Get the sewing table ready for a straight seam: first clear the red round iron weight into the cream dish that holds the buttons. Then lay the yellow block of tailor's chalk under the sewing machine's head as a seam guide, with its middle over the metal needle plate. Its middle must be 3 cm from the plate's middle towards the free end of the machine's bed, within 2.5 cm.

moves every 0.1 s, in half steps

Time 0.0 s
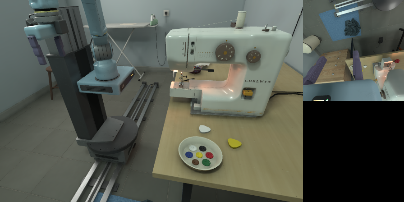C532 R426540380500600499521501598072e432476460

hold
B500505500
B500517500
B500533500
B500545500
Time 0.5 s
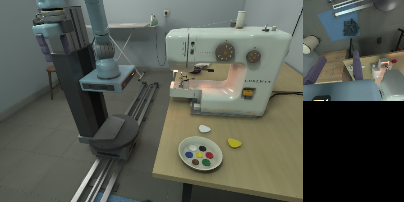C532 R427540386500600500521500598072e433476467

B500550500
B500545501
B500534501
B500519500
hold
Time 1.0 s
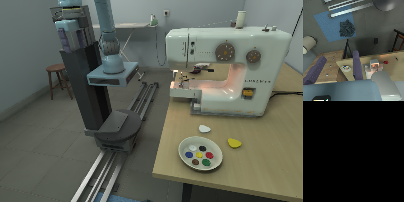C532 R432539408500600499521501598072e438476488

hold
hold
hold
hold
R510504501499496499500
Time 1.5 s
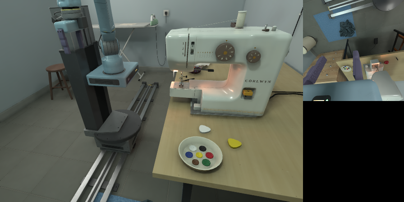C532 R432540406500600499521501598072e438476487

R523508505499492499500
R543516511499484496500
R560524516497476494496
R580532527494468492500
R597538538493460490495
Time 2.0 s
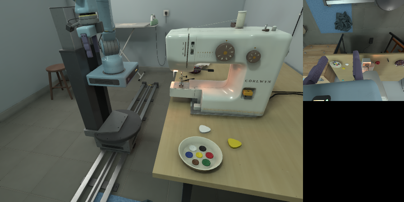C532 R448546412506600496499504600066e439474491

R605542550491456489500
R604544554490456490497
R601544562487454490500
R598544568487454490500
R593542571487454490500
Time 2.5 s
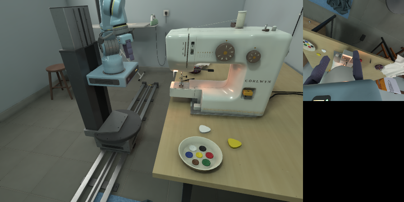C532 R475558428517598491458516589063e442471500

R594544575484452490495
R591544575480452492500
R589544578479450493496
R587544577476450493500
R587546577473448493497
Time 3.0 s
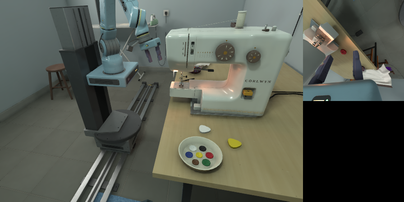C532 R500570449530594483424534556052e445470506

R589548573469444495500
R588550567466442495496
R587550557462442499500
R581546543460446500500
R584546529456444502495
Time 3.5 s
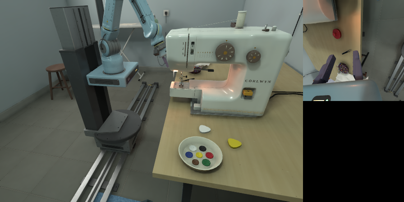C532 R523583464543586471410544496045e459474506

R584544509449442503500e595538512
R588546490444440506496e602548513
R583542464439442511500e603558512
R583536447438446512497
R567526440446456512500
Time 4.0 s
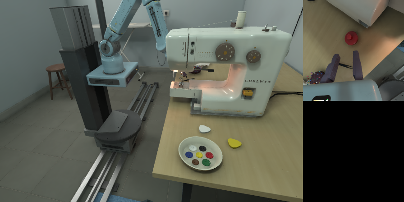C532 R544594459555572457425520437034e486487509

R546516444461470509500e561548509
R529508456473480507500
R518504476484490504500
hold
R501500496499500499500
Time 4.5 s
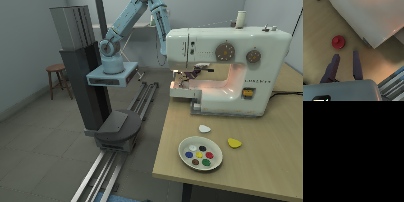C532 R552596450559565451436500423035e495495511

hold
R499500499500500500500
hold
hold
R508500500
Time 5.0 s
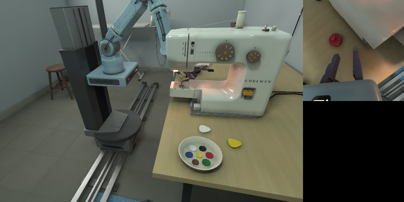C532 R552596450559564451436500423035e495495510

R523500500500498500500e511508508
R540500500500496500500e521516512
R554502499500496500500e523520508
R564500501500496500500
R562500502500496500500
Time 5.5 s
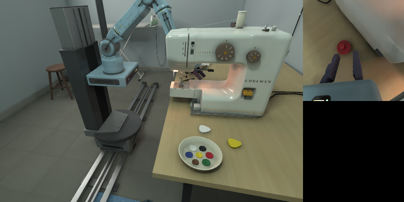C532 R565596449560564453439500421035e500499512

R545498502500496500500
R527500501
R511500500
hold
R500500500
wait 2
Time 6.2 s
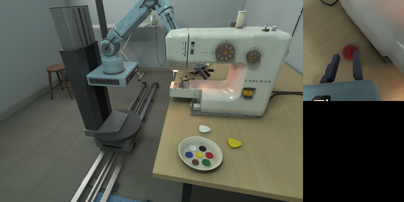C532 R570596450561564454440500420035e502502512

R508504497
R517512494
R523524494
R520530494
R513530496
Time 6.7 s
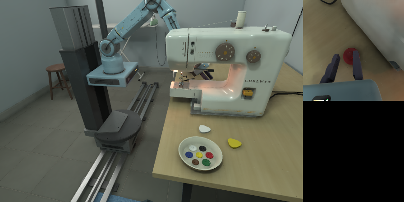C532 R574600449561564454440500420035e506507511

R506524497
R500514500
hold
hold
R500500500500500500465
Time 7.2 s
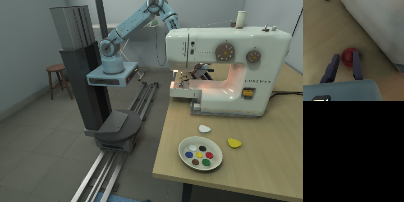C532 R575604448561564454440500420035e508509511

hold
hold
hold
hold
hold
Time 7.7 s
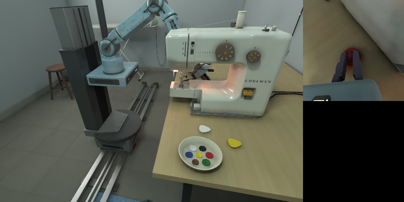C532 R575604448561564454440500420016e508510511

hold
hold
R500490500
R500476500
R500456500
R497442500
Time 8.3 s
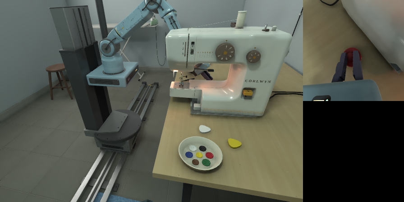C532 R575599448561564454440500420015e505506511

R483442503500498500500
R465452507500496500500
R437468513500494500500e449450492
R411488517500492500500e446450486
R396498515501492499500e446454484
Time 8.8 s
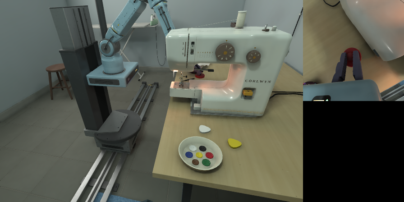C532 R559589451563564457444500417015e493493510

R391500514501490499500e445460482
R390500510500490500500e445464479
R391500506500492500500e446468475
R388500500500492500500e444472471
R392500496500492500500e447476471
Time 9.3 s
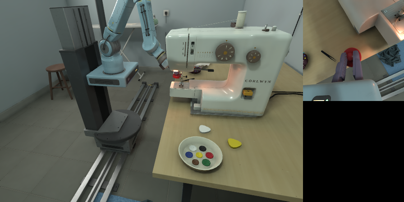C532 R529589453567564462451500413015e478484504

R407500495500494500500e456482474
R424500495500494500500
R449500495
R466500495
R486500497
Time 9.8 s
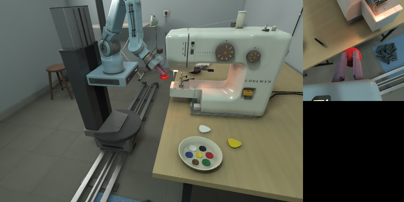C532 R514589452568564464454500411015e470481499

hold
R500500500
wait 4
R499500499
hold
hold
R500498500
hold
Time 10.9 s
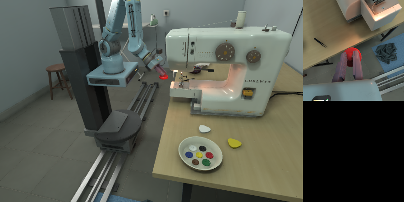C532 R513589451568564464454500411015e470481499

B500498500
B500493500
B500487500
B500480500
B500473500
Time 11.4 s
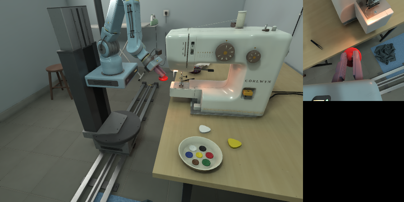C532 R512589445568564464454500411015e469481494

B500466500
B500460500
B500455500
B500449500
B500445500
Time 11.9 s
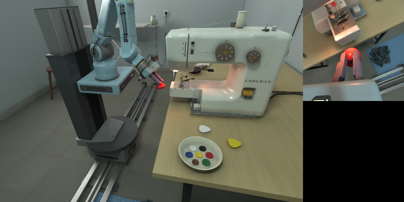C532 R507589421568564464454500411015e464481472

B500441500
B500438500
B500435500
B500433500
B500431500
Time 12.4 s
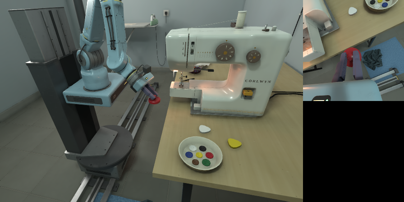C532 R501589391568564464454500411015e457481438

B500429501
B500429501
B500430500
B500431500
B500434500
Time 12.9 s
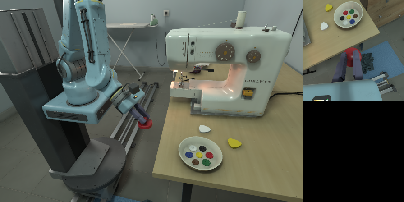C532 R492589350568564465454500411015e449481401

B500438500
B500440500
B500444500
B500448500
B500454500
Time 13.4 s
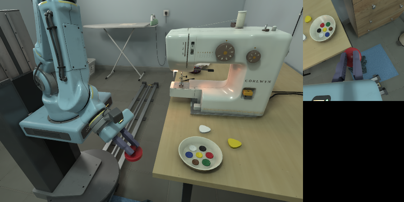C532 R485589320568564465454500411015e442481370

B500459500
B500465500
B500471500
B500477500
B500484500
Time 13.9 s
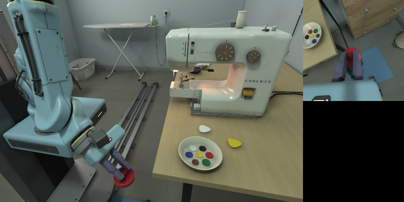C532 R482589304568564465454500411015e438481352

B500491500
hold
hold
R509500506
R517500511
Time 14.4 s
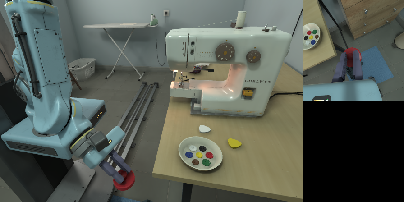C532 R483589303568564464454500411015e438481350

R534500519500502500500
R550502529
R568504539500504500500
R581504546500504500500
R588504550500504500500
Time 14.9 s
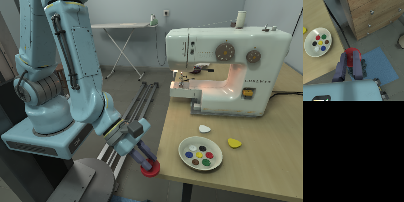C532 R497590311567564463452500412015e446483358

R591502553500504500500
R591504553500504500500
R590504551500504500500e547524566
R588504550500504500500e550530577
R583506550499504499500e548534577
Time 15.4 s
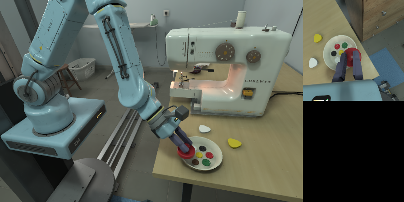C532 R525591327565565460448500415015e459489376

R570512540e540536559
R553520529500502500500
R530522515
R510518507
R501510501
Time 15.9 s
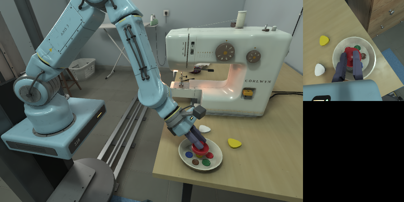C532 R534596332565564459447500415015e468497385

hold
hold
hold
R500508500
R500516500
R500522500
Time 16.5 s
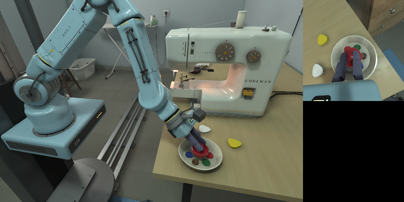C532 R535598332565564459447500415015e469498385

R499522501500500500508
R499516501
R500512500500500500511
hold
hold
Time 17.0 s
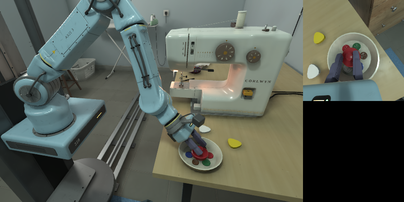C532 R535602332565564459447500415027e472501385

hold
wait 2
R497496497500500500503
R496490496
R497484497
R499480501
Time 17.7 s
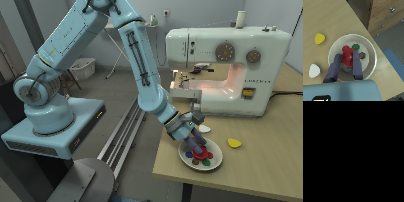C532 R534600332565564459447500415030e470499385

R503466506
R514456511501502501512
R543466519504506507500
R572484529507508510514
R584500534507508510500
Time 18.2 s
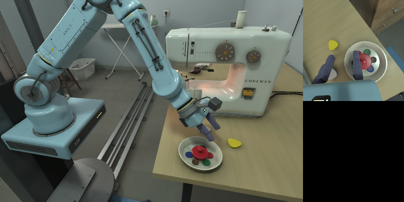C532 R545592337560569459443500418050e468497390

R580508533507508510505
R567520526504506507500
R551528519501504504500
R531528511
R516518507
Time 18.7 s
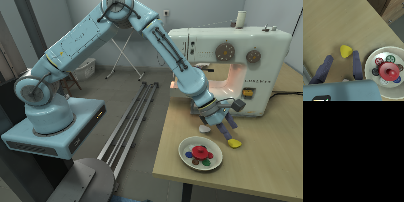C532 R559598342554573459440499420053e477509395

R506508503
hold
hold
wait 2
R506508494
R513518490
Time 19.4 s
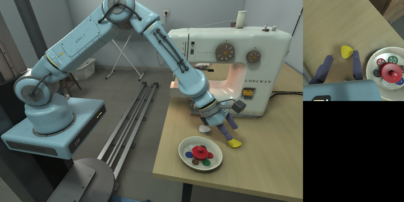C532 R560599342555573459440500420053e478511395

R518528487
R521532487
R514532491
R504524496
R500512500
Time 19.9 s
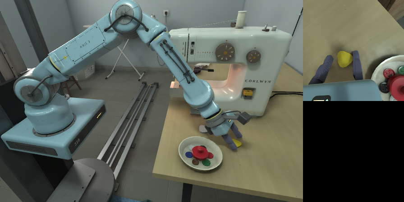C532 R564607340554573459440499420053e482517393

R500504500
hold
R500500500500500500460
R500500500500500500460
R500500500500500500460
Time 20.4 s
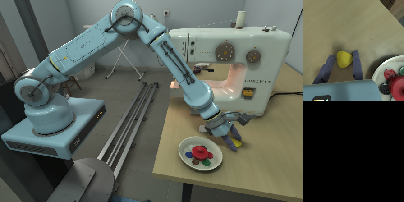C532 R564607340555573459440500420041e483518393

R500500500501500501460
hold
hold
R500500500
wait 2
R500496500
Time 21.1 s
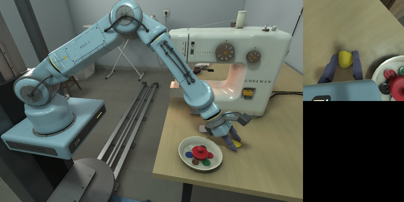C532 R564607340554573459440500420038e483517392

R500486500e501486501
R500468500e501468501
R500454500e500456500
R500448500e496450499
R500450500e497452500
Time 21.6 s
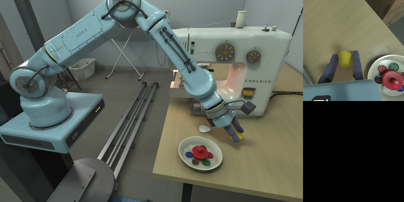C532 R564597340554573459440500420038e482508392

R500456500e499456501
R500458500e500458500
R500458500e500458500
R500458500e500458500
R500466500e503464500
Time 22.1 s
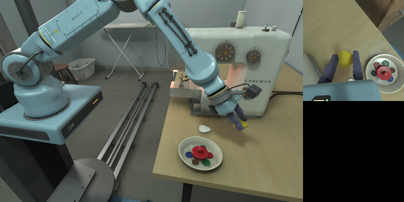C532 R564585340554573459440500420038e482497392

R500482500e504476501
hold
hold
hold
hold
hold
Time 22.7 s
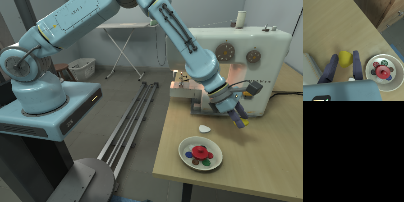C532 R564584340554573459440500420038e483494392

R490498502499498499500
R477498506499496496500
R456498510496494493500
R441498512494492492500
R425498516493490490500e476468524
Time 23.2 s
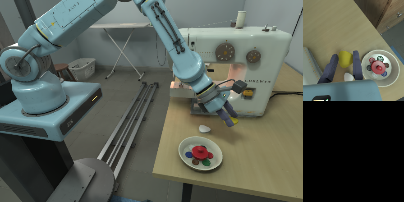C532 R557584341558570459443500418038e479489394

R415498518493488487500e475470529
R413498521493486487500e476472521
R410498521493488487500e480476514
R413496526493486487500
R417498536491486486500
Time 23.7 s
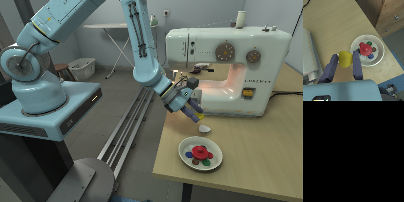C532 R531583348572559463454500411038e473481399

R427498549493486485500
R439498563493484485500
R456496574493484485500
R471496584493486485500e492514554
R487498591494488486500
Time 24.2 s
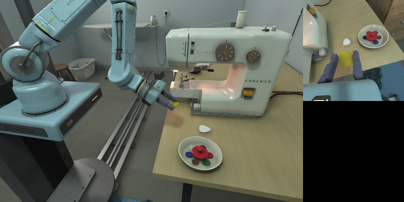C532 R516582365584546471467500406038e471483411

R500498592496488487500
R509498585497490489500
R514500572497492492500
R513500552499494496500
R507500532500496497500
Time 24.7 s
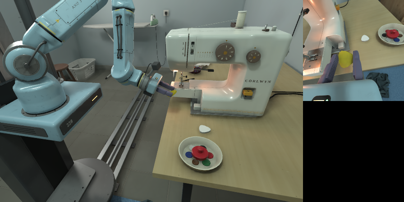C532 R518582386590538477475500403038e466486426

R503498514
hold
hold
hold
hold
R500500508500504500500
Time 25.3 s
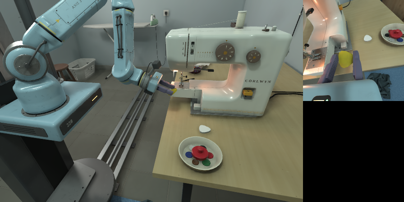C532 R518581388590537478476500403038e466486427

R502500521500508500500
R500498542499512499500e469496537
R502498558499518499500e457496550
R501498568500522500500
R501498571500522500500
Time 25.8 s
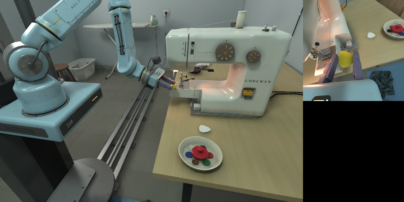C532 R519581400587536466463500407038e457486438

R504502559500516500500
R508504547500510500509
R510506535
R512508528500502500500
R510510515
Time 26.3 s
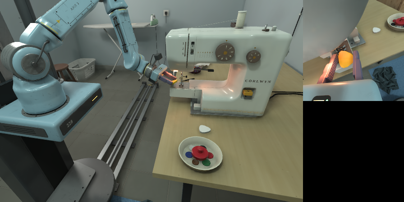C532 R521582412583536458455500411039e450489447

R504510504
R501510499
R501510499
R504506499500500500507
R507504499
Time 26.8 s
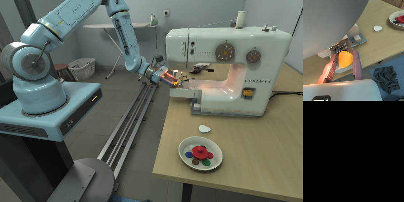C532 R522585412583536458455500411039e451491448

hold
R503500500
hold
hold
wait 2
R500500500500500500510
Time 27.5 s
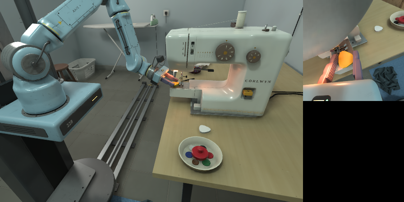C532 R522585412583536458455500411039e451492448

R500500500500500500509
hold
hold
R499498499
R494492497
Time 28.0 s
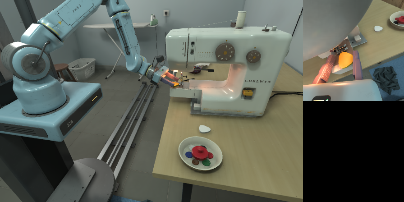C532 R522585412583536458455500411048e451491448

R484486502500500500506e491484494
R473484510
R459476519500500500513
R447466523
R442458519500500500510
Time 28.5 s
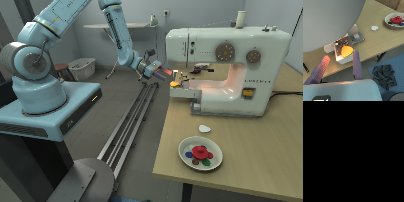C532 R512578416583537458455500411064e443484449

R446456512
R458462509499500499503
R472474506
R484486504
hold
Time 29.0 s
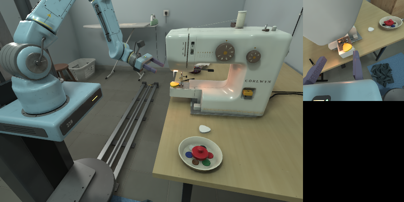C532 R503570418583536458455500411072e433476448

hold
hold
hold
hold
hold
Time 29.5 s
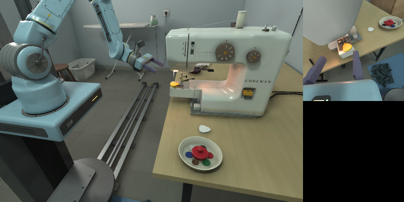C532 R503570418583536458455500411072e433476448

hold
hold
hold
hold
hold
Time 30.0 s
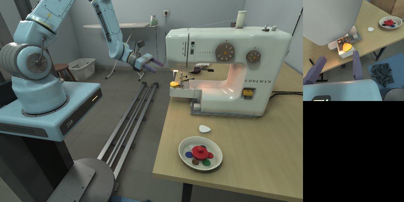C532 R503570418583536458455500411072e433476448

done
